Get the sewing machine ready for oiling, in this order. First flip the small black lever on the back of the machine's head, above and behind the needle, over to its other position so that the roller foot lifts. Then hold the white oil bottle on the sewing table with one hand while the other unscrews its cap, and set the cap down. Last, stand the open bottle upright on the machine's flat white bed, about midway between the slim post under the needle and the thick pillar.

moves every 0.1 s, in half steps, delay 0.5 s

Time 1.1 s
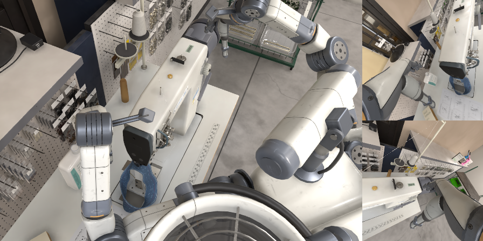C553 R539647433500600500463500593096t515488623i521606624m504606625r487607622l472604602e608630406 L466658350500600501537501407096t515512623i521394624m504394625r487393622l472396602e476668294

hold
L496510501507496493500
L488524505517490483500
L484534506521488476500
L483536507524486473500
L484536509526486475500
L485536508524486476500
L485536508524486476500
L485538508524486476500
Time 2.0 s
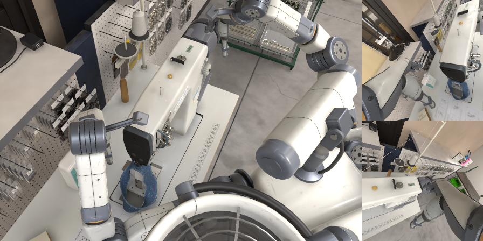C553 R539647433500600500463500593096t515488623i521606624m504606625r487607622l472604602e608630406 L465661351508599509541505409096t515512623i521394624m504394625r487393622l472396602e476672293

L485538508523486475500
L485538508523488475500
L485538508524488476500e532552493
L485538508526486475500
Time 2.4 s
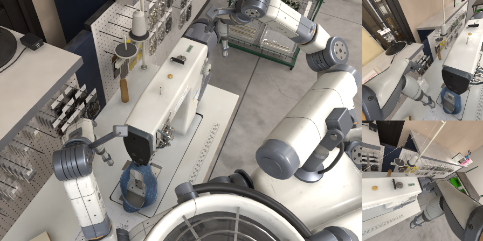C553 R539647433500600500463500593096t515488623i521606624m504606625r487607622l472604602e608630406 L462669354524593529552512416096t515512623i521394624m504394625r487393622l472396602e479684290

L487538506524486473500
L488538508523486475500
L487538509524486476500
L487540509524486476500
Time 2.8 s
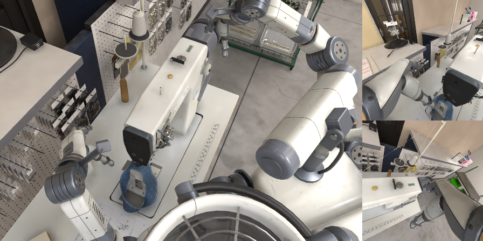C553 R539647433500600500463500593096t515488623i521606624m504606625r487607622l472604602e608630406 L459678356539578550564517425096t515512623i521394624m504394625r487393622l472396602e486700289

L488542511523486475500
L490538509523486475500
L490538509524486473500
L490540509524486476500
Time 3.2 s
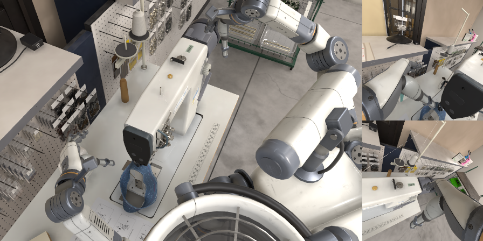C553 R539647433500600500463500593096t515488623i521606624m504606625r487607622l472604602e608630406 L457684358545561565573516434096t515512623i521394624m504394625r487393622l472396602e492708290

L488540511524486476500
L488540511523486475500
L491540511523486475500
L491540511524486476500
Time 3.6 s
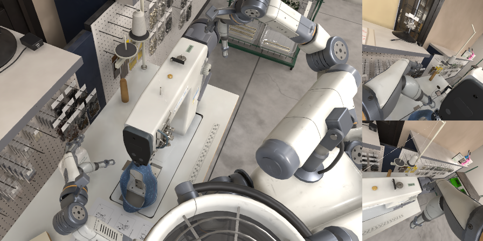C553 R539647433500600500463500593096t515488623i521606624m504606625r487607622l472604602e608630406 L454693361547535581583512446096t515512623i521394624m504394625r487393622l472396602e503721294

L494528508518490481500
L497512503
hold
L500500500
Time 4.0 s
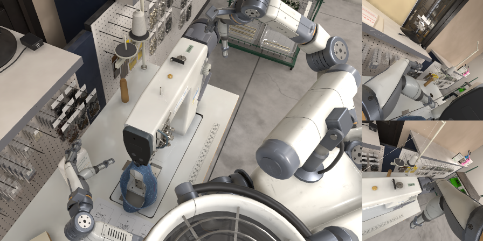C553 R539647433500600500463500593096t515488623i521606624m504606625r487607622l472604602e608630406 L451700363544514589589505455096t515512623i521394624m504394625r487393622l472396602e510726299

hold
L515496511500500500500
L538490528
L547492544500498500500
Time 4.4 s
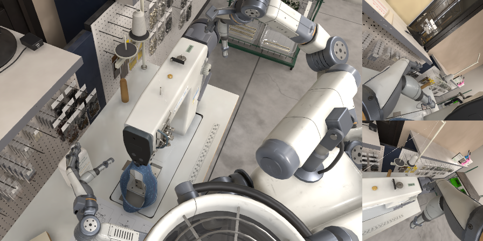C553 R539647433500600500463500593096t515488623i521606624m504606625r487607622l472604602e608630406 L450704365539500592592500461096t515512623i521394624m504394625r487393622l472396602e516730304

L541496552
L529498551
L523500547e509504510
L516500536e503502497
L511500525e499498490
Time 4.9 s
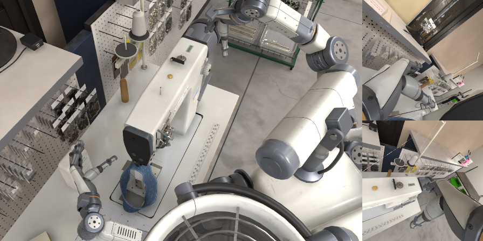C553 R539647433500600500463500593096t515488623i521606624m504606625r487607622l472604602e608630406 L453703368539500592592500461096t515512623i521394624m504394625r487393622l472396602e519731304

L499498517e490496495
L484496515
L475494514t501496502
L469490514t501494502
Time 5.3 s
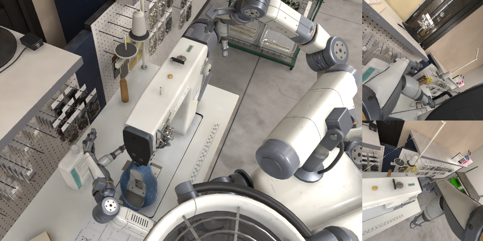C553 R539647433500600500463500593096t515488623i521606624m504606625r487607622l472604602e608630406 L460703379538500592592500462096t515512623i521394624m504394625r487393622l472396602e524733308

L468486515t501491503
L469480514t502490503
L471476512t502490504
L474472510t503490504
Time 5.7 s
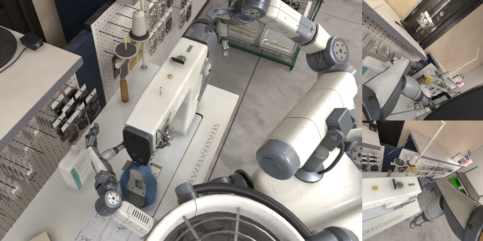C553 R539647433500600500463500593096t515488623i521606624m504606625r487607622l472604602e608630406 L460702383539500592592500461096t514517621i521394624m504394625r487393622l472396602e522733307

L481472506t504490504
L488472505
L493478504t506494502
L497484500t506500500
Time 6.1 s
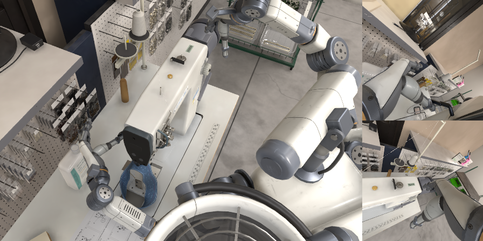C553 R539647433500600500463500593096t515488623i521606624m504606625r487607622l472604602e608630406 L455699385539500592592500461096t514517621i521394624m504394625r487393622l472396602e515731309

L497488500t507501500
Lt507502500
L498504491t507503500
L494516478t508503499
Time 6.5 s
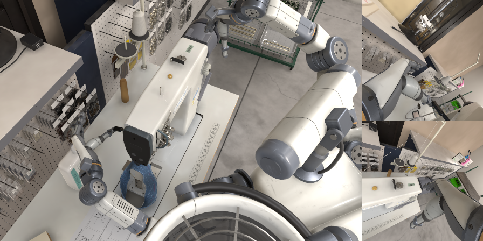C553 R539647433500600500463500593096t515488623i521606624m504606625r487607622l472604602e608630406 L450694387539500592592500461096t512506625i521394624m504394625r487393622l472396602e510729310

L482522455t507505499
L468518430t504507498
L457516415t499504499
L454518412t495502499
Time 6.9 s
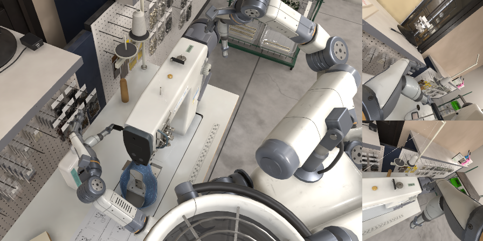C553 R539647433500600500463500593096t515488623i521606624m504606625r487607622l472604602e608630406 L450692387538500592592501462096t513507624i521394624m504394625r487393622l472396602e509728310

L465514433
L485506471t497500500
hold
hold
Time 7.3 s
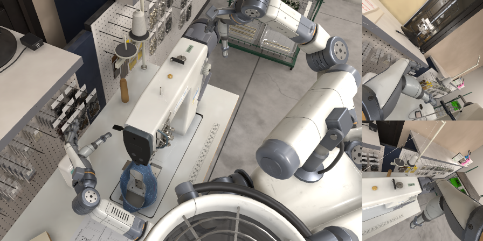C553 R539647433500600500463500593096t515488623i521606624m504606625r487607622l472604602e608630406 L446695378538500592592500462096t521511624i521394624m504394625r487393622l472396602e509728307

R501504499501498501500 L497504500t500499500i500501500m500501500r500501500l500501500
R512524492505490506500 L482522495496500501500t500495501i500505501m500505500r500505500l500503502
R523548487511480512500 L467542489491498502500t500495501i500506501r500505500
R531560484513474515500 L460554488490498504500t499495501m500505500r500505500
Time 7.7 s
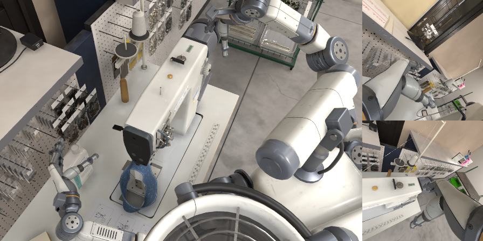C553 R539647433500600500463500593096t515488623i521606624m504606625r487607622l472604602e608630406 L439698364538500592592500462096t516512623i521394624m504394625r487393622l472396602e506725303

R534564481515472516500 L458558486488498505500t499493501i500503500m500501500l500503501
R531564481515472516500 L457556485488498505500t500499500i500501500m500502500
R531562481513472515500 L457556485488498505500i500499500m500501500
R529560482513474515500 L456556486488498505500t500502500
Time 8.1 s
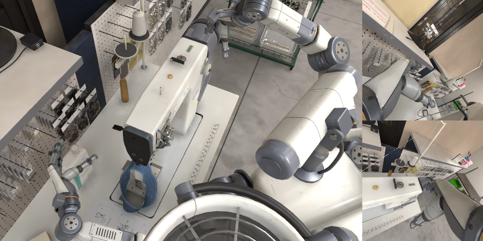C553 R539649433498600502460498592096t515488623i521606624m504606625r487607622l472604602e612631408 L437700364538501592592500462096t516510623i521397625m504396625r488395622l472397603e505725303

R529560482513474515500 L458558486488498505500
R529560482513472515500 L465562491486496505500
R528558483513472515500 L472564495481496506500
R526556485513474515500 L481566503478496509500
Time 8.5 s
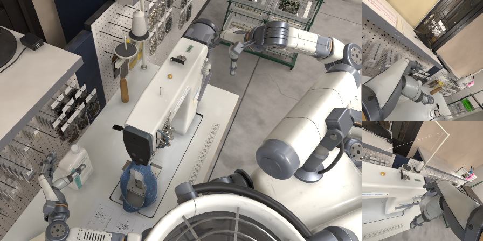C553 R547664429483598512442480579096t515488623i521606624m504606625r487607622l472604602e636646415 L427713360537510592593500463088t515504624i521402625m504400625r488400622l472401605e497720303

R526556485513474515500 L491564508478496509500
R528556486513472515500 L498544507484498506500
R526554487513472515500
R525554486513472515500
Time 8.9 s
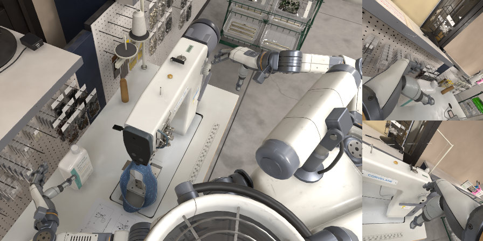C553 R552675426470594516432467565096t515488623i521606624m504606625r487607622l472604602e649656415 L419725358535519592593500464090t515506625i521400625m504400625r488400622l472401605e492715305

R524554484512472516500
R525552486512474516500
R523552487513474515500
R515532492509482510500
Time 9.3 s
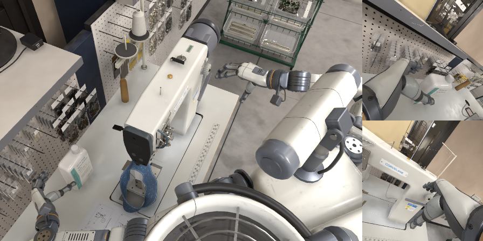C553 R557687423456588518425453546096t515488623i521606624m504606625r487607622l472604602e665668407 L416738358532533589594500466090t515506625i521400625m504400625r488400622l472401605e490713307

hold
hold
hold
hold
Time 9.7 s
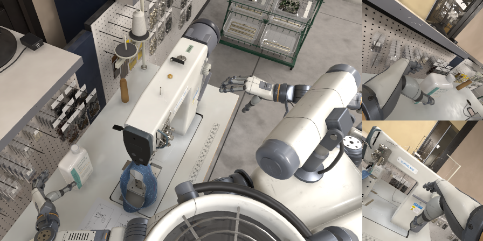C553 R563700419441579516424439523096t515488623i521606624m504606625r487607622l472604602e677673395 L416738359531534589594500467090t515506625i521400625m504400625r488400622l472401605e490713307

hold
hold
R500498497494502502500
R498496494486502505500
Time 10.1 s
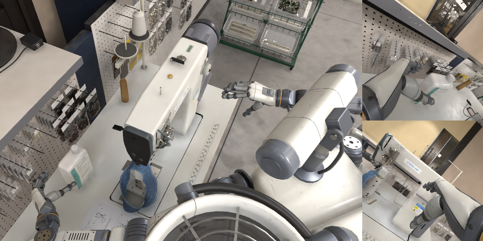C553 R564703419437576515425436517096t515488623i521606624m504606625r487607622l472604602e678673394 L416738358531534589594500467090t515506625i521400625m504400625r488400622l472401605e490714307

R496492490475502508500
R494486487465504512500
R491482484454504517500
R490476482443506521500
R491468484435508523500
R492462485426508525500
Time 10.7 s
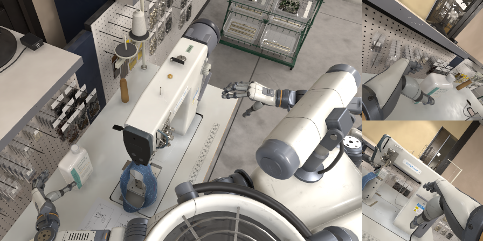C553 R564703418436576511427435521096t515488623i521606624m504606625r487607622l472604602e678673394 L416738358531534589594500467090t515506625i521400625m504400625r488400622l472401605e490714307

R493456493419508529500
R494452500410510531500
R498448510403510535500e500498503
R502446520397510537500e500496503
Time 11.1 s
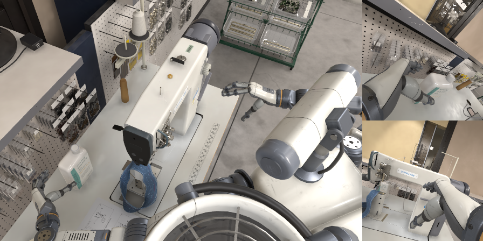C553 R562698414428568489435438545096t515488623i521606624m504606625r487607622l472604602e678673394 L416738359531534589594500467090t515506625i521400625m504400625r488400622l472401605e490714307

R507448532396512539500e499496501
R510454542391512540500
R515462553388512543500
R520474562387514544500
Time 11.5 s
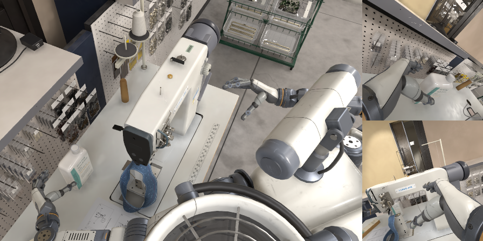C553 R560686411413529460452472583096t515488623i521606624m504606625r487607622l472604602e678673394 L416738359531534589594500467090t515506625i521400625m504400625r488400622l472401605e490713307

R526488565390516544500
R531502569391516546500
R533514567391518548500
R533528564395520547500
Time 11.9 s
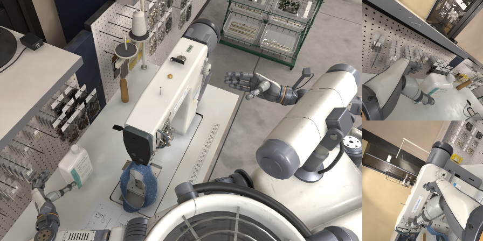C553 R561674417409478465460523589096t515488623i521606624m504606625r487607622l472604602e678673394 L416738359531534589594500467090t515506625i521400625m504400625r488400622l472401605e490713307

R532538554401520545500e500492503
R531546547407520542500e503494500
R530550537414520541500
R528556529420522539500
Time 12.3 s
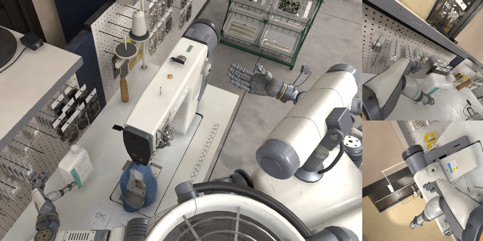C553 R567669433423438513452571552096t515488623i521606624m504606625r487607622l472604602e678674394 L416738358531534589594500467090t515506625i521400625m504400625r488400622l472401605e490713307

R524554519428522534500
R521550511436520530500
R518546505444518528500
R514538501455516521500
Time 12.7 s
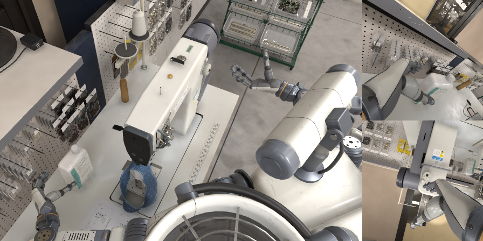C553 R575677448450448569430572504096t515488623i521606624m504606625r487607622l472604602e678673394 L416738359531534589594500467090t515506625i521400625m504400625r488400622l472401605e490714307

R511530498464514516500
R509524498472510514500
R506516498483508507500
R503508500491504502500
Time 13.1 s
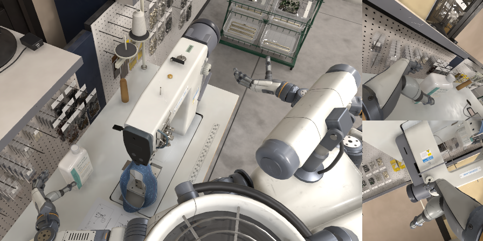C553 R581691454474485595413547483096t515488623i521606624m504606625r487607622l472604602e678674394 L416738359531534589594500467090t515506625i521400625m504400625r488400622l472401605e490714307

hold
R500500500
hold
hold
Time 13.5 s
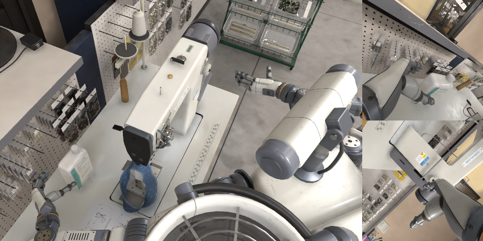C553 R584699454484510598406529482096t515488623i521606624m504606625r487607622l472604602e678674394 L416738359531534589594500467090t515506625i521400625m504400625r488400622l472401605e490714307

hold
Ri501500500r500494501l500499500
Ri502500500m501500500r500467498l502482507
Rm502500500r502439474l505451500
Ri502500500r502447453l507439474
Rr504473453l505459452
Rr501494475l503486463
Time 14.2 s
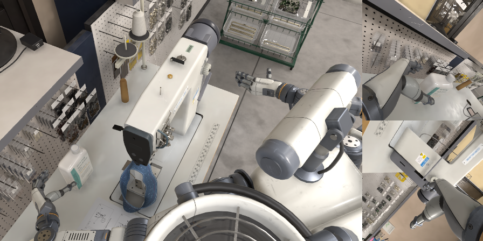C553 R585700454486513598405527483096t515488623i521606624m504606625r487607622l472604602e678674394 L416738359531534589594500467090t515506625i521400625m504400625r488400622l472401605e490714307

Rl500500483
Rr500500498
Rr500500498l500501497 L503512513t500496500i500505500m500505500r500505500l501517505
Rr500500498 L512538538
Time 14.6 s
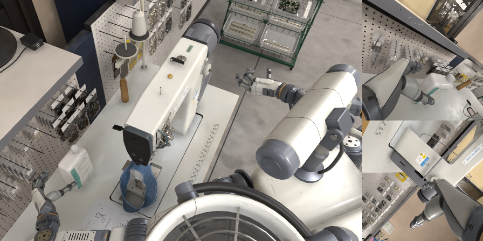C553 R585700454486513598405527483096t515488623i523605624m506606625r489545595l476552600e678674394 L416738359531534589594500467090t515506625i521400625m504400625r488400622l472401605e490714307

Rr500500498 L519552555t500496500i500504500m500505500r500505500l501513503
Rr500500498 L522548561t500496500i500505500m500505500r500505500l500506500
Rl501500500 L521536554m500505500r500505500l500504500
L515520538t500497500i500505500m500505500r500505500l500504500
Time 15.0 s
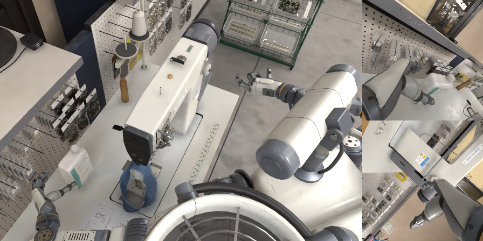C553 R585700454486513598405527483096t515488623i524605624m506606625r490540570l478538562e678674394 L416738359531534589594500467090t515506625i521400625m504400625r488400622l472401605e490714307

L509508522t500497500i500505500m500505500r500505500l500505500
L502504509t500497500i500505500m500505500r500505500l500505500
Lt500497500i500505500m500505500r500505500l500505500
L500500500t500497500i500505500m500505500r500505500l500499500
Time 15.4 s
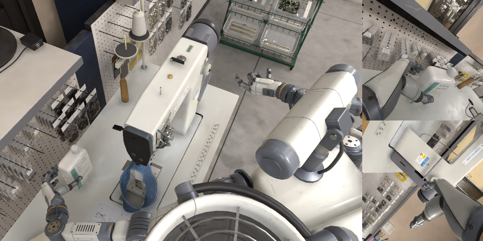C553 R585700454486513598405527483096t515488623i524605624m506606625r490540567l478539560e678674394 L420747369531534589594500467078t515500625i521407625m504407625r488407622l473419609e491716313

Lt500497500i500505500m500505500r500505500l500499500
Lt500496500i500505500m500505500r500505500
Li500505500m500505500r500505500
Lt500496500i500505500m500505500r500505500
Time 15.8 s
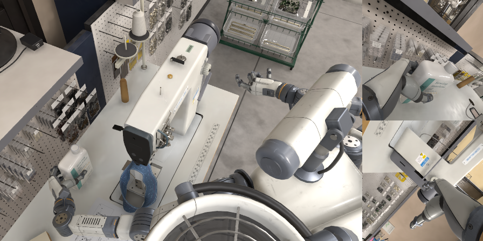C553 R585700454486513598405527483096t515488623i524605624m506606625r490540567l479539560e678674394 L422750374531534589594500467068t515496625i521414625m504414625r488413622l473425609e493718316

Lt500496500i500505500m499500500r499500500
Lt500496500i500505500m500499500r500499500
Lt500495500i500503500m500502500r500501500
Lt501481498i500509498m500506499l500501500
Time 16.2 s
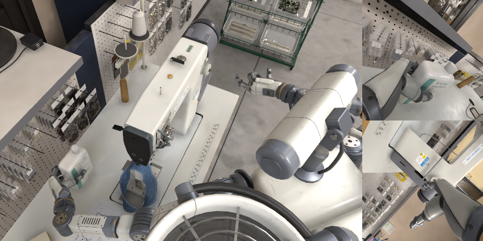C553 R585700454486513598405527483096t515488623i524605624m506606625r490540567l479539560e678674394 L422750375531534589594500467058t515492625i521420625m504420625r488420622l473425609e493718316

Lt502469494i500516497m500509498r500504499
Lt503465491i500518495m500510497r500505499l500502500
Lt503464491i499521495m500512497
Ll500502500
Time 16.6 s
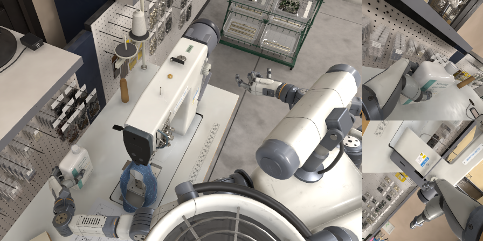C553 R585700454486513598405527483096t515488623i524605624m506606625r490540567l479539560e678674394 L422750374531534589594500467052t515489625i521424626m504422625r487421622l473425609e493718316

hold
Lr501504500l500502500
L500496500
L500490500
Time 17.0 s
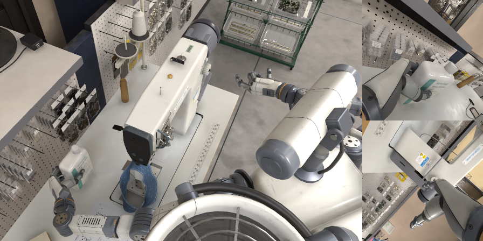C553 R585700454486513598405527483096t515488623i524605624m506606625r490540567l479539560e678674394 L422750374531534589594500467047t515486625i521425625m504424625r487423621l473426609e493718316

L500478500
L499464501
L497462500
L499476499
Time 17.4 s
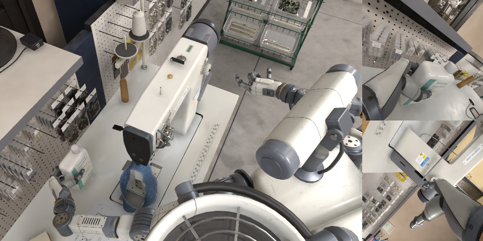C553 R585700454486513598405527483096t515488623i524605624m506606625r490540567l479539560e678674394 L422750374531534589594500467046t516487625i521426625m503425625r487424621l473428609e493718316

Lt503464490r500505499l500502500
hold
hold
hold
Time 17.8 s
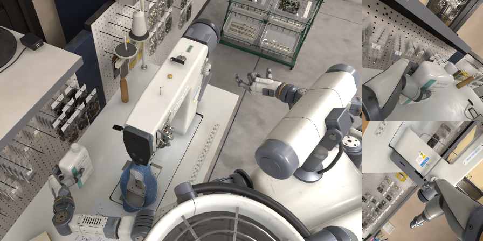C553 R585700454486513598405528483096t515488623i524605624m506606625r490540567l479539560e678674394 L422747375531534589594500467046t515487625i520426625m503425625r488424622l473428609e495719315

hold
L499494499
hold
hold
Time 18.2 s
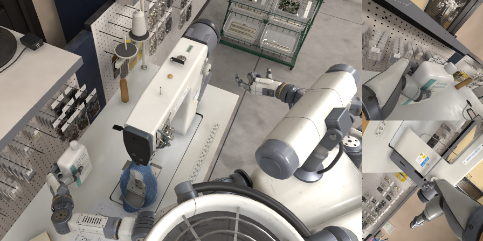C553 R585700454486513598405528483096t515488623i524605624m506606625r490540567l479539560e678674394 L422744375531534588594500467046t515486625i520426625m503425625r488424622l472428609e495720314

hold
Le499498493
Le496494480
Le493490471
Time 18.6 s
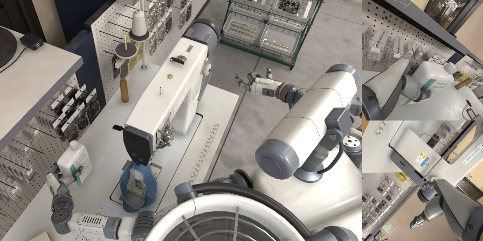C553 R585700454486513598405528483096t515488623i524605624m506606625r490540567l479539560e678674394 L421744374531534589594500467046t515486625i520426625m503425625r488424622l472428609e495720314

Le492488470
L500496497e492486470
Le490484471
Rt500501500i500499500m500499500 L500496497e490484474
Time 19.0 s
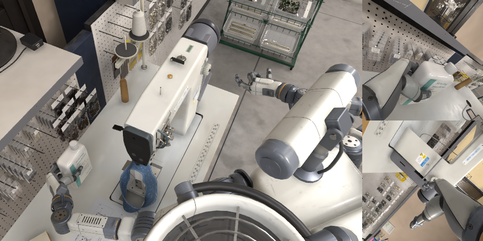C553 R585700454486513598405528483096t515488623i524605624m506606625r490540567l479539560e678674394 L421744375531534589594500467046t515486625i520426625m503425625r488424622l472428609e495719313

Rt500512501i500485501m500488500 L510492472e504492462
Ri500485501 L524484433501502499500e522498438
Rt500513501i500488500m500488500 L536482407501506499500e531498427
Rt500511500m500488500 L539488402501508499500e532498434
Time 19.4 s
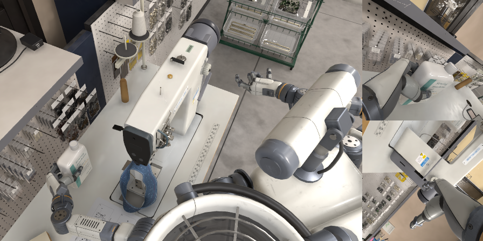C553 R585700454486513598405528483096t515488623i524605624m506606625r490540567l479539560e678674394 L422744374531535588594500467046t515486625i520426625m503425625r488424622l472428609e492716306

R492502491495506507500t500505500i500495500m500490500 L540494400503510500500e532496442
R479502479486518515500t500505500i500495500m500495500e477508528 L544496402503510500500e533494447
R471504470482524519500t500505500i500497500r500501499 L555496406501510499500
R471504470480526520500t501518499i499493500m500493499r500500497l500500498 L565496413501510499500
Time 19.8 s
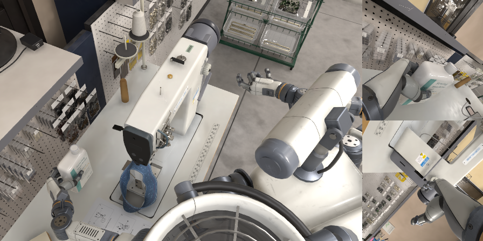C553 R585700454486513598405528483082t515498624i524592626m506597625r490540567l479539560e678674394 L424743368532535588594500466046t515486625i520426625m503425625r488424622l472428609e494715298

R472506471480526520500t500505500i500496500m500496500r500500499l500500499 L574496424501508499500
R471504470480524520500t500497500i500501500m501500500 L582496433501508499500
R471504470482524519500i500503500l500500501 L589496443501508499500
R472504471482526519500 L595496451501506499500
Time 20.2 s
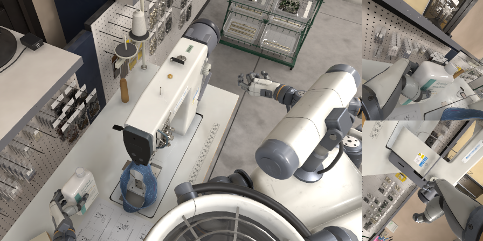C553 R583700451491518598403522487063t515507624i524585625m506585625r490540567l479539560e676675397 L433742347538534586592500460046t515486625i520426625m503425625r488424621l472428609e502714285

R472504471480526520500m500501500 L596496455503506500500e583490467
R472506471480526520500 L596496458503506500500e578484471
R471506473480526520500 L600498462501508499500
R473504473482524519500 L600498471500508500500
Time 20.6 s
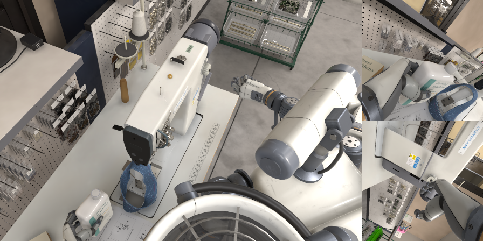C553 R577702445506531595400507504051t515515624i524581625m506581625r490540565l479539559e665680406 L449742330543534584589500455046t515486625i520426625m503425625r488424621l472428609e515714274

R475504474482524519500 L602496485501508499500
R475504474480526520500 L603496505501508499500
R473504476482526522500 L594498531501508499500t504464491m502511498r499504499l500502500e572476500
R475504477482524519500 L582498556500508500500e552462489
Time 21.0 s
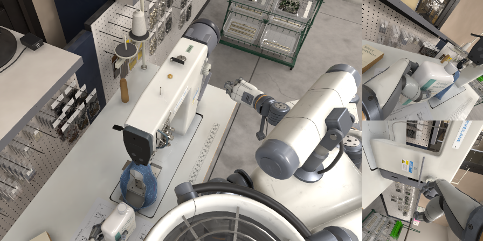C553 R571703438518547587403494523057t515511624i523583625m507583625r490540566l479539559e649687413 L470742320546534582587500451046t515486625i520426625m503425625r488424621l472428609e534712267

R475504477482522519500e450470512 L565496568500506500500e529460482
R480504480485518516500e466418528 L547496565501504499500e508468482
R485502484488518513500e473408524 L534496563501504499500e498482489
R485502484484520515500e469422514 L534498574501504499500e492492494
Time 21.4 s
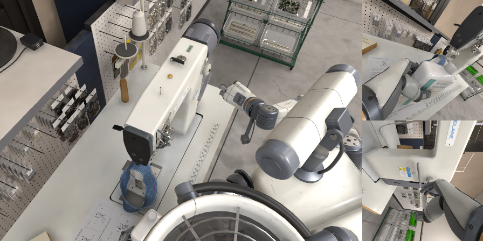C553 R564705430526563573412484545057t515511624i523583625m507583625r490540566l479539559e629693415 L495742318551535579584500446046t515487625i520426625m503425625r487424621l472428609e556707265

R481504482481522517500e466436506 L538498589500504500500e492504499
R479504479480524520500e463450501 L542498596500504500500e489512502
R477504477480526520500e466466498 L541498597e480518504
R477504477480526520500e469476495 L541498597503500500500e477526510
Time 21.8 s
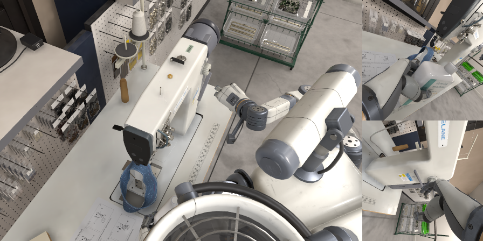C553 R560706426528574562422480559057t515511624i523583625m507583625r490540566l479539559e622686418 L508742330554534577582500443046t515487625i520426625m504425626r487425621l472429609e560701263

R479504479480524520500e473482497 L541500597
R480504478480524520500e478480496 L542502599503498500500e459538517
R480504478482526522500e479476494 L542502599503496500500e446544521
R480504480482524519500e482478495 L537502590500494500500e447546528
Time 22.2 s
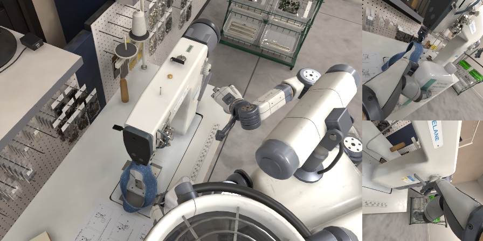C553 R556707421527584548435479573057t515511624i523583625m507583625r490540566l479539559e615672420 L516742349556534575580500440046t515487625i520426625m504425626r486425621l472429609e558702262

R481504482483520517500e488478495 L534500584503494500500e483550544
R484504482485520516500e489480496 L531500577504494502500e532552560
R484504479483522517500e489478494 L531510571503494500500e541546565
R481508479482524519500e490476495 L527518561e526536557
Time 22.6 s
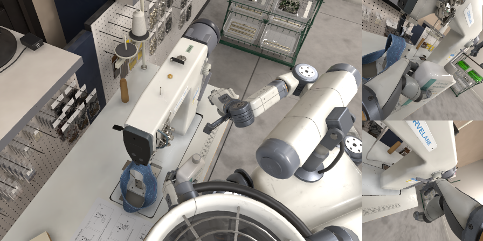C553 R551708416522593530454483587057t515511624i523583625m507583625r490540566l479539559e609667418 L525743370556533576580501440046t515487625i520426625m504425626r486425621l472429609e552708265

R483524481483522517500e490488495 L516524539e502524536
R485538484486518515500e492502497 L506524516e485512513
R491528490491510508500e493504498 L501516501
R499508496497504503500
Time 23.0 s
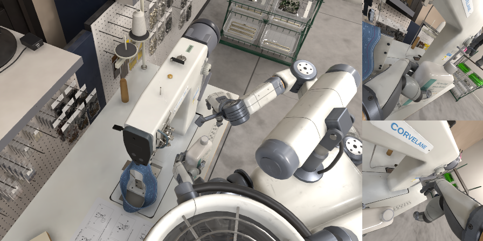C553 R547710411512598515471489595057t515511624i523583625m507583625r490540566l479539559e605662417 L532744389553532579583502444046t515487625i520426625m504425626r486425621l472429609e549719275

R501500499
L500498500
R500504500t500505500i500495500m500495500 Lt502464490i501520495m500510497r501503500l501502500
R507524502
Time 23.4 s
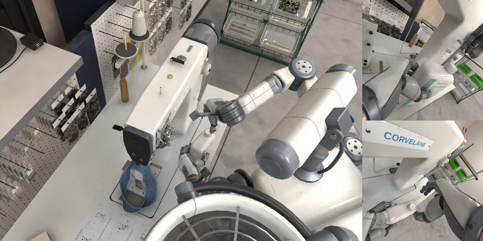C553 R543715407501600502488498599057t515511624i523583625m507583625r490540566l479539559e603660416 L536749398552532579584502445046t515487625i520426625m504425626r486425621l472429609e551725283

R511546504t500505500i500495500m500495500
R510552502t500504500i500495500m500495500
R504548502t500504500i500495500m500495500
R500536500t500504500i500495500m500495500
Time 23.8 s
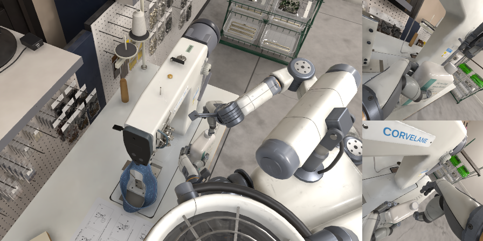C553 R543716406500600500490500600057t515511624i523583625m507583625r490540566l479539559e603660416 L536750398552532580584502445046t515487625i520426625m504425626r486425621l472429609e550725283

R500526500t500504500i500495500m500495500
Rt499504500i500495500m500495500
R500502500t499504500i500495500m500495500
Rt500505500i500495500m500495500
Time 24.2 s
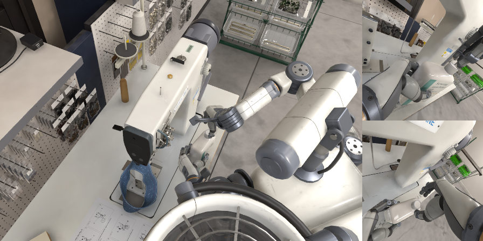C553 R544724407500600500490500599045t515516624i523577625m507577625r490540566l479539559e604664417 L536750398552532580584502445046t514487624i521426625m504425626r487424622l473428609e550725283

Rt500505500i500495500m500495500
Rt500500499i500495500m500495500
Rt500499500i500495500m500495500 Lt504464491l500502500
Ri500495500m499500500
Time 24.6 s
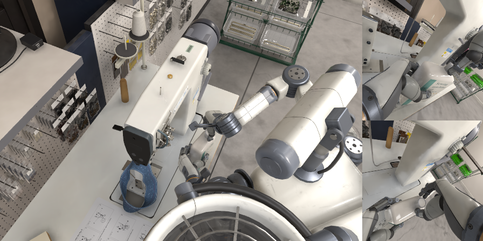C553 R544730407500600500490500599034t515521625i523570625m506570625r490540566l479539559e603668417 L536750398552532580584502445046t514487624i521426625m504425626r487424622l473428609e550725283

Ri500494500m500501500
Rt501516496i499494497m500493497r500501499l500500499
R501500499499492501500t503528491i498489495m500487494r500500497l501500497
R501500499500456500500t502521495i498492497m499491497e539486511
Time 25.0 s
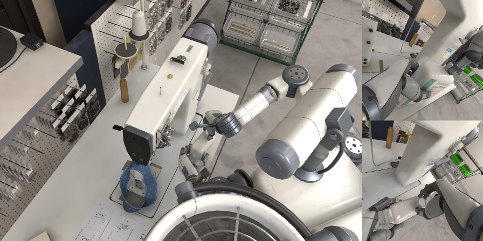C553 R544730407500600500490500599025t515524625i523564626m506564625r490540566l479539559e603668417 L536750398552532580584502445046t514487624i521426625m504425626r487424622l473429609e550725283

R500500500500416500500t502522493i498489496m499490496r500500497l501501497
R501500499500398500500t499525492i498487495m499489496r500500497e593472514
R501498499503394500500t496529490i498484494m500488495r500500497l500500498
R500498497503398500500t493532488i497482493m500488494r500500497l500500498
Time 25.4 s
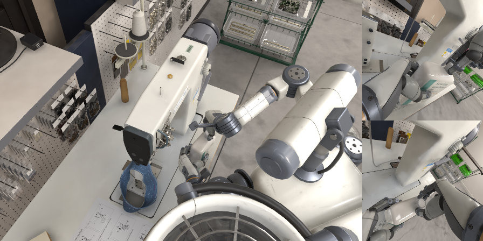C553 R544730407500600501490499599023t515523625i524560626m506562625r490540565l478539559e603668417 L536750398552532580584502445046t515487625i521426625m504425626r487424622l472429609e550725283

R502500496500404500500t491536485i497478491m500488493l500500498e561478497
R502500496500416500500t488535484r500501497l500501498e534462494
R500500497499434501500t488535484m500487493l500501498
R500500500499448501500i495480492m500483492
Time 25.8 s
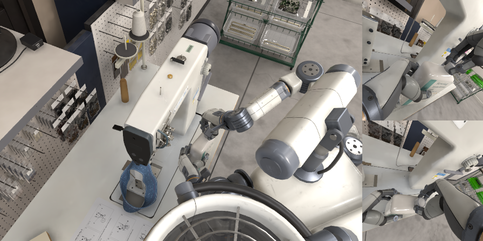C553 R544730407500600500442500582020t523526624i523562625m505559624r490540561l479540555e616664420 L536750398551532580584502445046t515487625i521426625m504425625r487425622l472429609e550725283

R500500503500452500500t502534485m500481490r500501499l500501499
R500498503503450500500
R500498503503448500500t507534486m502480490r499502499e508542506
R500500503503446500500e505572509
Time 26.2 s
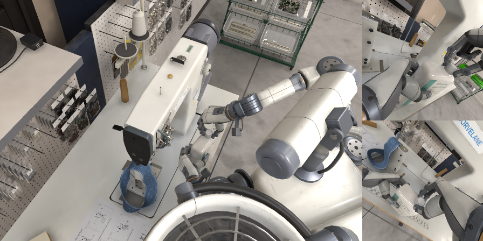C553 R544730406500600501403500525019t519527624i526562626m505561625r490540558l479540553e629658419 L536750398551532580584502446046t515487625i521427625m504426625r487425622l472429609e550725283

R503500503501444499500e498576507
R501500501501434499500t507536485m496481491e479574503
R501500501501416499500
R501500501501402499500 Lr500503500l501502499
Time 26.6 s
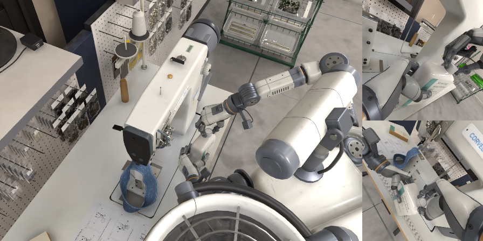C553 R544730406500600500401500487018t510527623i525560625m502562625r490541556l478542551e629655419 L536750398551532580584502445046t516487625i521426625m504426625r487425622l473429609e550725283

R500500500503394500500
R500500500503412500500t507536485m500480490
R500500500501454499500e451496493
hold
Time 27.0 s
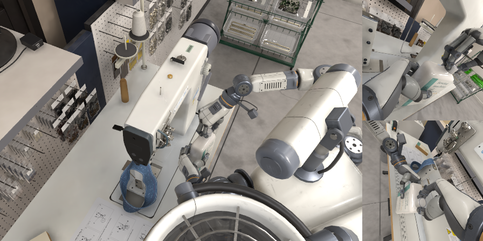C553 R544730406500600500415500447020t511526624i526559625m509563625r490543556l478542551e628671420 L536750398551532580584501445046t517487625i521426625m504426625r487425622l473429609e551725283

Rt507534487i495484493m495483492 Lt500464490r500504499l501501500
Rt508537484i495482492m495481491
R501498501t504522494i497490497m498489496
R501496501t499502500i500498500m502498500
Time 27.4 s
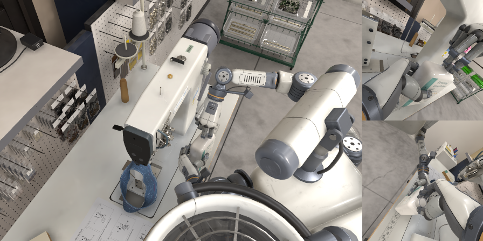C553 R544730406499600499469499405020t512526624i525559625m507562625r490543556l478542551e613676419 L536750398551532580584501446046t517487625i521426625m504426625r487425622l473430609e551725283

R500494503501520499500t499498500i500501500m502502500
R500496503501562499500t499497499i500503499m502504499
R501496501500594500500t500493499i501511499m501508499r500499502l500499501e589488510
R501498499499602501500t501491500i500516499m500512499r500499504l501498503
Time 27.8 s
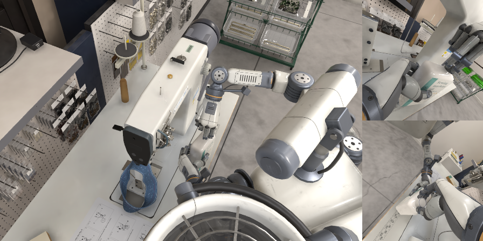C553 R544730406500600499476499403020t514526624i525559625m507563625r490543556l478542551e610676418 L536750398551532580584501445046t516487625i521426625m504426625r487426622l473430609e550725283

R500498497499596501500t501496500i499515499m497510500l501497504e568458501 Ll500501500
R500498497499578501500i497505500m496504500r500499506l501499505
R500498497499566501500t501502501i498499501m497499501
R500500497499562501500i499497501r500499505l500500503e513458497
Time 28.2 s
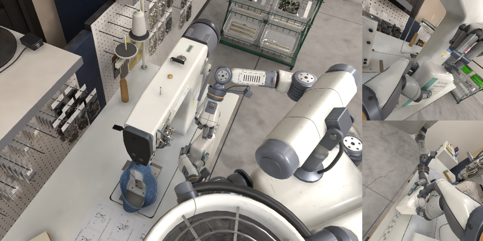C553 R544729407501600500456501410026t513523624i526562625m511566625r490543556l478542551e616675419 L536750398552532580584501445046t516487625i521426625m504426625r487426621l474429609e550725283

R500500497499560501500r500500502e502452496
R500500497497558500500r500500502l500500502
R499500499497556500500
R500500500500562500500
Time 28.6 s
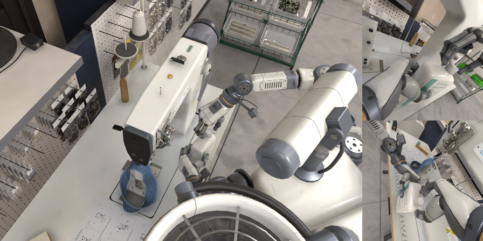C553 R544729407500600501409501458046t514517624i525579624m508577625r490541561l479539556e630668420 L536750398552532579584502445046t515487624i521426625m504426625r487425622l473429609e549725283

R500500500500574500500
R499498501499584501500e459516504
R496498501499594501500
R497500500499602501500
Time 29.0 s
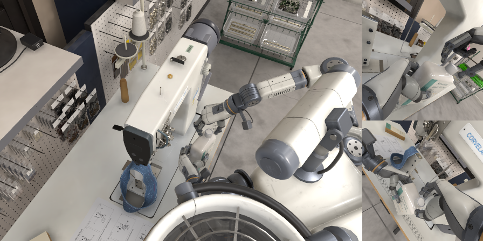C553 R544729407500600500400500502043t515518625i524576625m507576626r490540565l478539559e632660419 L536750398552532580584502445046t515487624i521426625m504426625r487425622l473429609e550725283

R500502500499606501500e403520490 L499498499
R501500501499606499500
R500500500499578499500
hold
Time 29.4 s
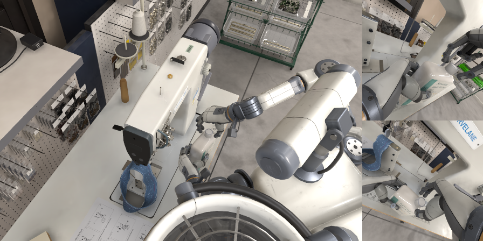C553 R545729407500600500415500552042t515518625i524576625m507576626r490540566l478539560e627663420 L536750398552532580584502445046t514487624i521426625m504426625r487425622l473429609e550725283

hold
R501502499t500503500i500498500m500497500 Lt504464490r501504500l499501500
R500504500t500506500i500495500m500494500
R500504500500502500500i500495500
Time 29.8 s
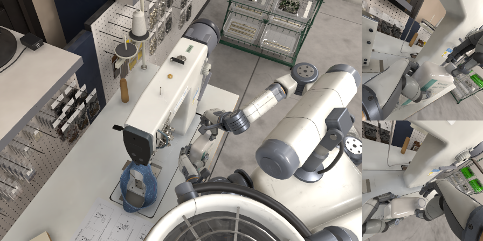C553 R544729407499600500483500598042t515518625i524576625m507576626r490540566l478539560e605668417 L536750398552532580584502445046t514487624i521426625m504426625r487425622l473429609e550725283

Rt500506500i500495500m500494500
Rt500506500i500495500m500494500
Rt500501500i500495500m500494500 Lr500505499l500502500
Ri500495500m500494500
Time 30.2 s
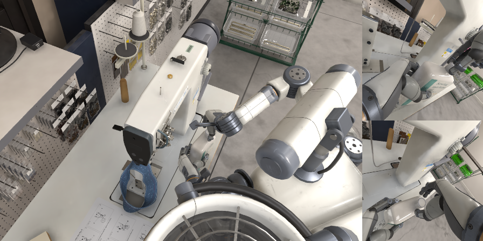C553 R544729407499600500489500599039t515520625i524574625m507574626r490540566l478539560e604669417 L536750398552532580584502445046t515487624i521426625m504426625r487425622l472429609e550725283

Ri500495500m499499499
Ri500495500
R501500499500492500500t500501499i500495500
R501500499500454500500t500506499i499498500m500497500e538484509
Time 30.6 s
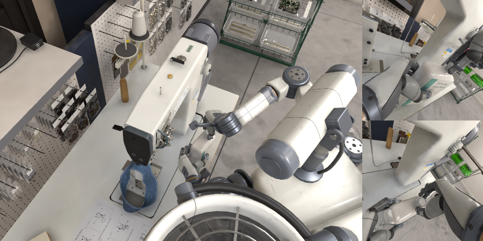C553 R544730407499600500490500600027t515525625i524568625m507567626r490540566l478539560e604669417 L536750398552532580584502445046t515487624i521426625m504426625r488425622l472429609e550725283

R500500500501416499500t501512498i499497499m500495499r500500498l501500498
R501498499501398499500t501517496i499494497m500493497r500500497e594474516
R501498499501394501500t500516496i499493497m500493497r500500497l501500497
R501498499501396501500r500500497
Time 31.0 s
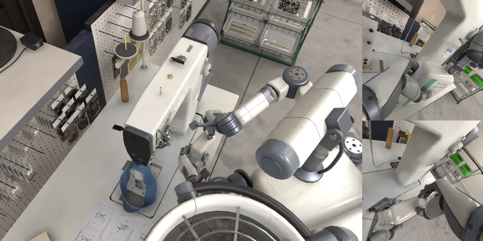C553 R544730407499600500490500600025t515524625i524563626m506565625r490540566l478539560e604669417 L536750398552532580584502445046t515487624i521426625m504426625r487425622l472429609e550725283

R501498499501400501500t499515496m500492497r500500497l501500498e563468495
R500498500501416501500r500500497l500500498
R499496501501434501500t498515496r500500497l500500498e510464494
R500498503501444501500
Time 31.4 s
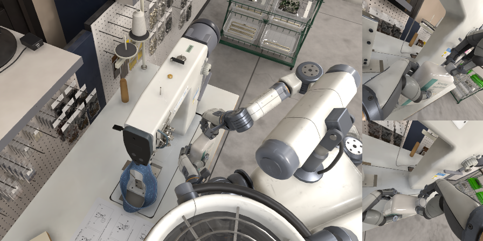C553 R544730407501600500442501582022t516526625i524562626m506564625r490540564l479539558e617665420 L536750398551532580584502445046t515487624i521427625m504426625r487425622l472429609e550725283

R500498503501448501500r500501497l500501498 Ll501502500
R500498503501448501500e503522503
R500498503503444500500e504558507
R501500501501442499500r500501498l500501498e501576507
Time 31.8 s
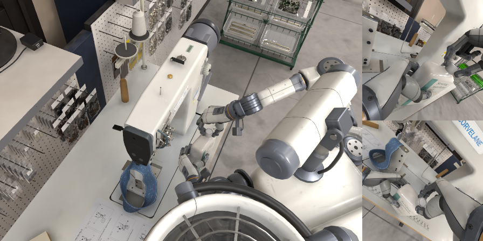C553 R544730406500600500403500524021t516527625i524562625m506564625r490540561l479539555e630660420 L536750398551532580584502445046t515487624i521427625m504426625r487425622l472429609e550725283

R501500501500440500500e487572503
R501500501500424500500e466560501
R501498501503408500500r499502499l500501500
R499500501503398500500
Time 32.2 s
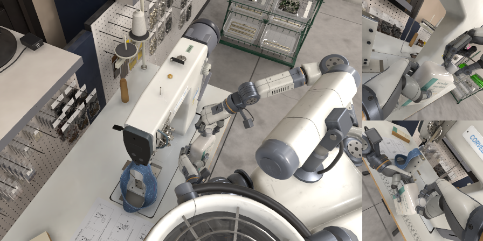C553 R544730407500600500401500484021t516527625i524562625m506564625r490541558l478540553e630658419 L536750398551532580584502445046t516487624i521426625m504426625r487426622l473429609e550725283

R500502500503398500500 Lt501463491
R499500499501432501500
R500498500501472499500
R501494501
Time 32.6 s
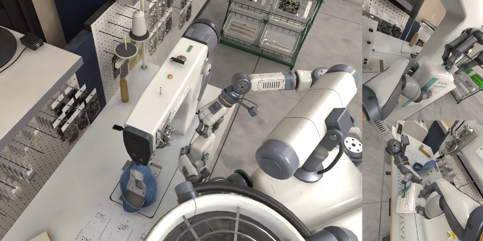C553 R544730407500600499420500440021t516527625i524562625m506564625r490542556l478541551e627673420 L536750398551532579584501445046t517487624i521426625m504426625r487426622l473430609e550725283

R500488500
R500480500 Lt500464491
R500474500
R500468500
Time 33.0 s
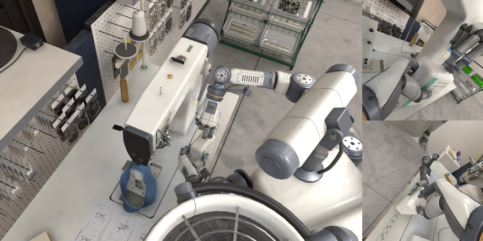C553 R544730407499600499473499404021t515527625i524562625m506564625r489543556l478542551e612677418 L536750398551532580584501445046t517487624i521426626m504426625r487426622l473430609e550725283

R500466500e501478501
R501476499e501482501
Re503494500
hold
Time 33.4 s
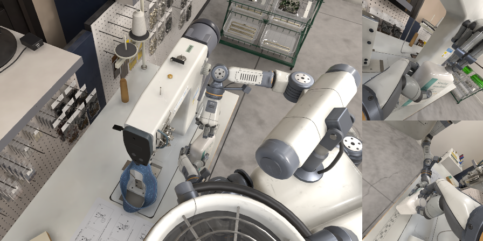C553 R544727407500600500476500403021t515527624i524562625m506564625r489543556l478542551e610675418 L536750398551532580584501445046t516487625i521426626m504426625r487426622l473430609e550725283

hold
R516502524500534500500
R530502549500566500500t500513497i499495499m500492497
R539500559499578501500t500511497m500493497e596494506
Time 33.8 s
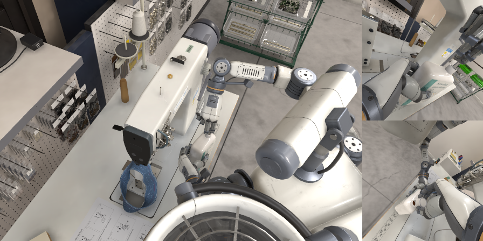C553 R544721407500600500476500403021t514527624i524562625m506564625r489543556l478542551e611672419 L536750398552532580584502445046t514487624i521427625m504426625r487425622l473429609e550725283

R539502556499578501500i499496499e595490499 Lt503463490i499519495l501501500
R534504553500578500500t500510498e587490493
R530514549500576500500e573492489
R515540535499576501500i500497499
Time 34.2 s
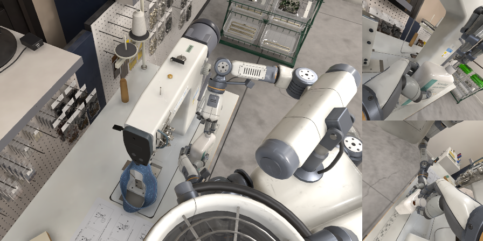C553 R545721409500600500466500406021t514527624i524562625m506564625r489543556l478542551e614672419 L536750398552532580584502445046t514487624i521427625m504426625r487425622l473429609e549725283

R497568521499574501500m499494498
R487592512500558500500
R481604509500536500500t501510498
R480612507500518500500e467546502
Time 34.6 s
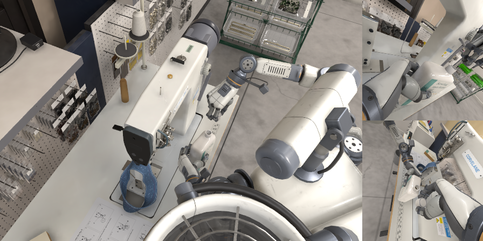C553 R553722421500600500419500441022t514526625i524561625m507564625r489543556l478542551e634671420 L536750398552532580584502445046t514487624i520427625m504426625r487425622l473429609e550725283

R480612507501506501500e462552499
R481610509e461558495
R484602506e458560492
R490572504 Lt504463490l499501500
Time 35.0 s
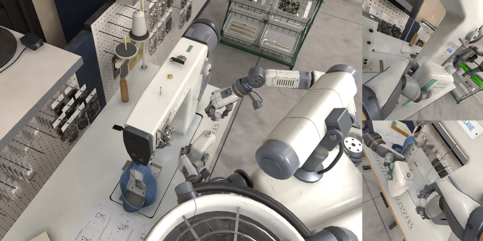C553 R554735427500600500401500489022t514526625i524561625m506564625r489543556l478542551e641673418 L536750398552532580584502445046t514487624i520427625m504426625r487425622l473429609e550725283

R496540501
R499526501
R500522500
R500514500 Ll501502500
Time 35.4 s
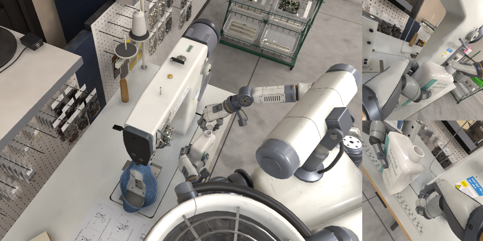C553 R549762429500600500400500497022t515526625i524561625m506564625r489543556l478542551e631688417 L536750398552532579584502445046t514487624i520427625m504426625r487425622l473429609e550725283

hold
hold
hold
R500500500t500505499i500499500m500497499
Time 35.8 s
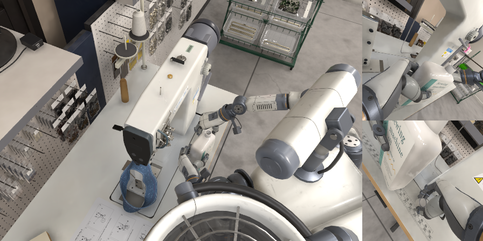C553 R548771429500600500400500497022t515526625i524561625m506564625r489543556l478542551e629692416 L536750398552532580584502445046t515487624i520426625m504426625r487425622l472429609e550725283

R500502500t499500500i500499500m500499500
Rt500498500i500502500m500502500 Le489500496
R500500500t500496500i500504500m500504500 Le475500493
Rt501491500i500513500m500511500r500499502l500499501 L500496500e473500494
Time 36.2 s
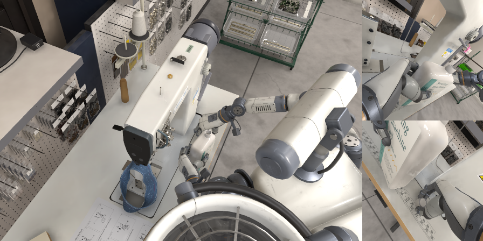C553 R548773429500600500400500497022t515526625i524561625m506564625r489543556l478542551e629693416 L536750398552532580584502445046t515487624i520426625m504426625r487425622l472429609e550725283

Ri500513500m500510500r501496504l501498505 Le476500494
Rt500496500r500499505l500499503 Le479500497
Rr500499503l501499505 Le482498497
Rr500501504l501499504 Le485498498
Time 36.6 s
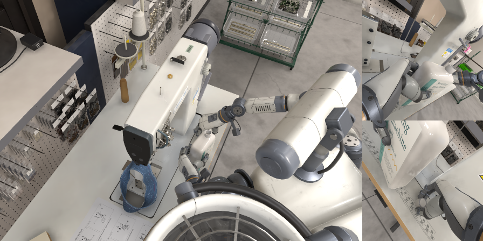C553 R548773429500600500400500497025t514524625i524562625m506565625r489543556l478542551e629693415 L536750398552532579584502445046t515487624i520426625m504426625r487425622l472429609e549725282

Rm501500500 Le485500498
Rt500501499r500501503l501499502 Le485500498
Rr500500502 Le486500499
Rl500500501 Le487498498
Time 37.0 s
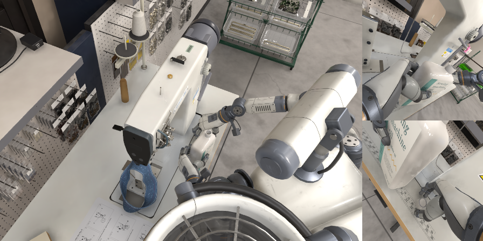C553 R548773429500600500400500497045t515516625i524576625m506576625r490541560l478540555e629693415 L536750398552532579584502445046t515487624i520426625m504426625r487425622l472429609e543725281

Rr500499501 Le486498499
Rr500499501 Le486498499
Le486500499
L501498499e483498499
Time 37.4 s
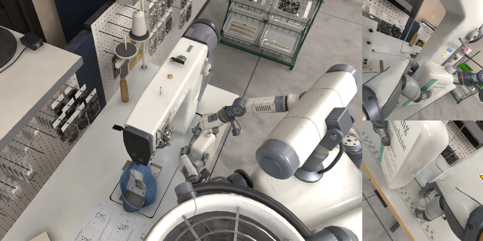C553 R548773429500600500400500497044t515517624i524577625m507576625r490541564l479539559e629693415 L536750398551532579584502445046t515487624i520426625m504426625r487425622l472429609e539725281

Le482498500
Le480498499
Le476498500
Le472496501
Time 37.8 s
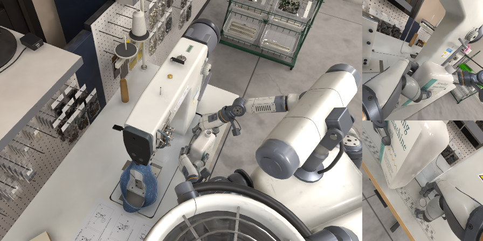C553 R548773429500600500400500497044t515517624i524577625m507576625r490540566l479539560e629693415 L536750398551532580584502445046t515487624i520426625m504426625r487425622l472429609e537725281

L499486499e463494501
R500498500 L499468499e453490499
R500486500 L489462502501492499500e466492501
R501466499 L473470508501480499500e501502504
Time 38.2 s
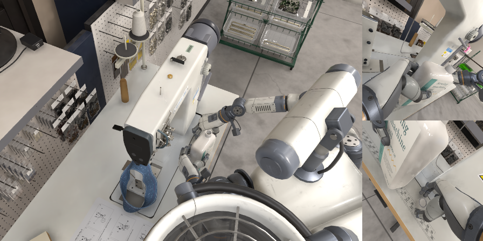C553 R548773429500600500400500497044t515517624i524577625m507576625r490540566l479539560e629693415 L536750398551532579584502445046t515487624i520426625m504426625r487425622l472429609e534724280

R509452498 L465480512501472499500
R521446497 L467490511500466500500
R537446497 L471496510500464500500e574518515
R550448496 L473498508500464500500e564518521
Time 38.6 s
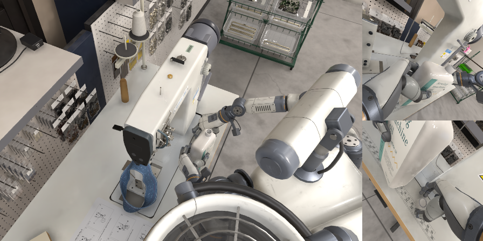C553 R548773429500600500400500497044t515517624i524577625m507576625r490540566l479539560e629693416 L536747398551532580584502445046t515487624i520426625m504426625r487425622l472429609e526723280

R558452494 L471498510501464499500e545516527
R561452494 L470498511501464499500e533516535
R563450493 L468498512501464501500e524518540
R561452494 L467498513501464501500e516520545
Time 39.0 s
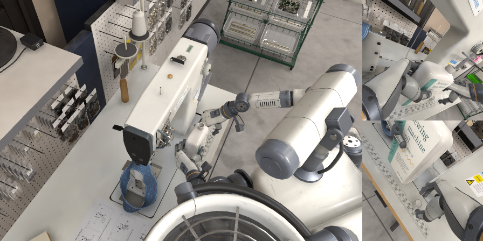C553 R552762429500600501400500497044t515517624i524577625m507576625r490540566l479539560e636685417 L528743401532532589594502466046t515487624i520426625m504426625r487425622l472429609e536726283

R547464496 L465498515501464499500e510518550
R521484497 L464498516501464499500e506518556
L462500517500464500500e502516560
L459500517500464500500e499516565
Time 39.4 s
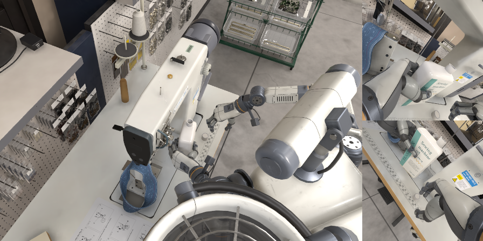C553 R563753428499600501400499497044t515517624i524577625m507576625r490540566l479539560e647680415 L522743403510531594599501489046t515487624i520426625m504426625r487425622l472429609e543729288

L467508513500470500500e491512556
L478524509500478500500e482508540
L488530505500488500500e477504525
L494524502e478502511
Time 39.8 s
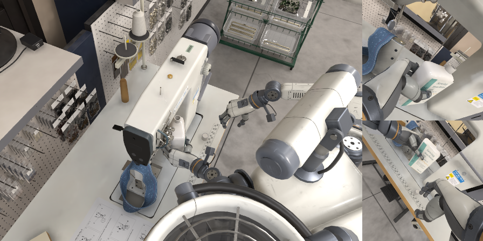C553 R572745427499600500400499497044t515517624i524577625m507576625r490540566l479539560e657676412 L513743406484531594599502517046t515487624i520426625m504426625r487425622l472429609e545733298

R501500499 L500512500e487500503
L500504497e494500500
hold
hold
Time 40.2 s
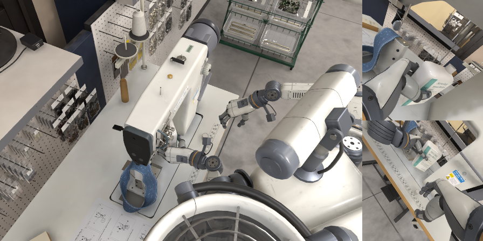C553 R572745427500600500400500497044t515517624i524577625m507576625r490540566l479539560e657676412 L505746409463531588592502539046t515487624i520426625m504426625r487425622l472429609e543735310

hold
L500500500
L500502500
hold
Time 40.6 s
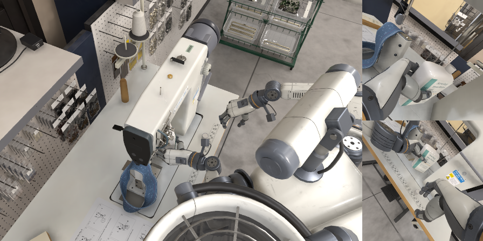C553 R572745427500600500400500497044t515517624i524577625m507576625r490540566l479539560e657676412 L504750409461531587591502540046t515487624i520426625m504426625r487425622l472429609e540736312

L501500499501498501500
hold
hold
hold
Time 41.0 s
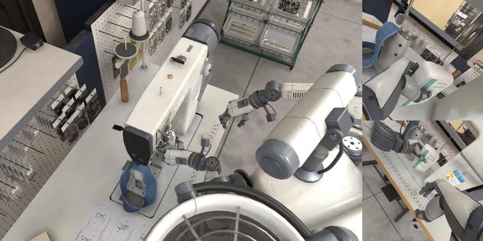C553 R572745427500600500400500497044t515517624i524577625m507576625r490540566l479539560e657676412 L504751409461531587592502540046t515487624i520426625m504426625r487425622l472429609e540736311

hold
hold
hold
hold
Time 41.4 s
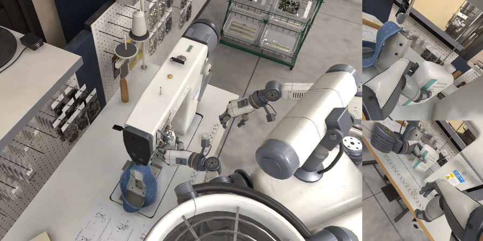C553 R572745427500600500400500497044t515517624i524577625m507576625r490540566l479539560e657676412 L504751409460530587591502541046t515487624i520426625m504426625r487425622l472429609e540736312

L501500501t501481497i501510498m500505499r500502499l500501500
L501498501t500499500i500501500m500501500r500501500l500500501
Lt500502500i500498500m500498500r500498500l500498500
L502496496t500503500i500496500m500496500r500496500l500496500
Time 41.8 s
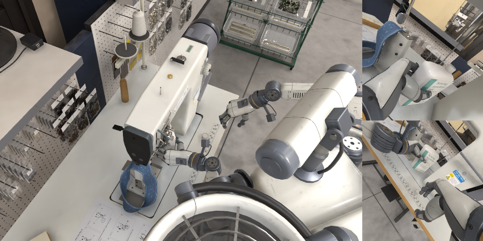C553 R572745427500600500400500497044t515517624i524577625m507576625r490540566l479539560e657676412 L504751409460530587591502541046t515487624i520426625m504426625r487425622l472429609e540736312

L509494476t501507500i500490500m500490500r500491500l500485499
L518492454t501517499i500479500m500479500r500482500l499477497e491494460
L525492446t500514500i500481500r500482500l500480496e480492453
L526494445t500507499i501489499r500487499e490490453
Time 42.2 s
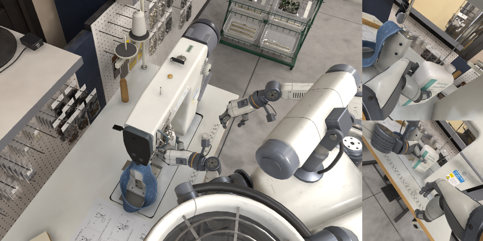C553 R572745427500600500400500497044t515517624i524577625m507576625r490540566l479539560e657676412 L504751409460530587591502541048t515489624i520426625m504425625r487425622l472429610e540736312

L533494447l501496498e506488452
L542492447t500498500e511488455
L553492451e502490466
L561490454e504492475
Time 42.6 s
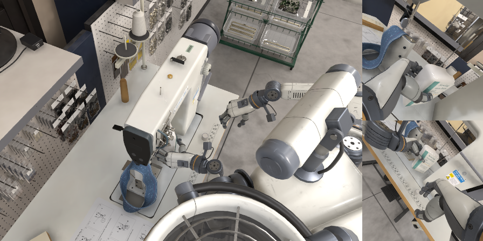C553 R572745427500600500400500497044t515517624i524577625m507576625r490540566l479539560e657676412 L506749404460530587591502541070t515498625i520413626m504413626r487414622l472413609e540735307

L564488457l499498499e519490476
L561488460
L538492477
L513498494
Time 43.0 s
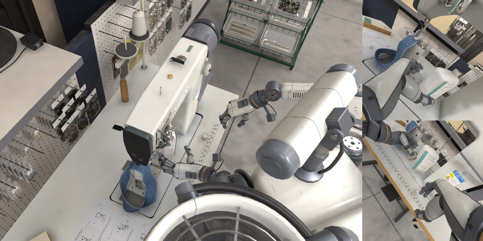C553 R572745427500600500400500497044t515517624i524577625m507576625r490540566l479539560e657676412 L514748392461530587591502541088t515505624i521402625m504403625r487401621l473403606e540733297

hold
hold
hold
hold
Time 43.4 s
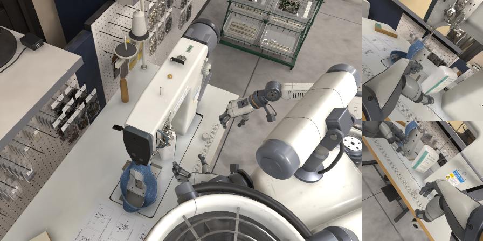C553 R572745427500600500400500497044t515517624i524577625m507576625r490540566l479539560e657676412 L527746383461531587591502541087t515504624i521402625m504403625r487401621l473404607e543730292

hold
hold
hold
hold
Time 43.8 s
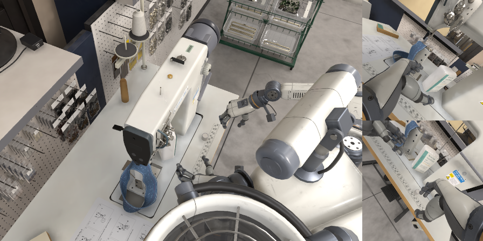C553 R572745427500600500400500497044t515517624i524577625m507576625r490540566l479539560e657676412 L529745382461530587591502541087t515504624i521402625m504403625r487401621l473404607e544730291

hold
hold
hold
hold
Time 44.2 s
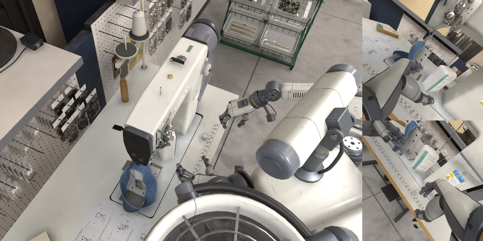C553 R572745427500600500400500497044t515517624i524577625m507576625r490540566l479539560e657676412 L529745382461530587591502541087t515504624i521402625m504403625r487401621l473404607e544730291

done
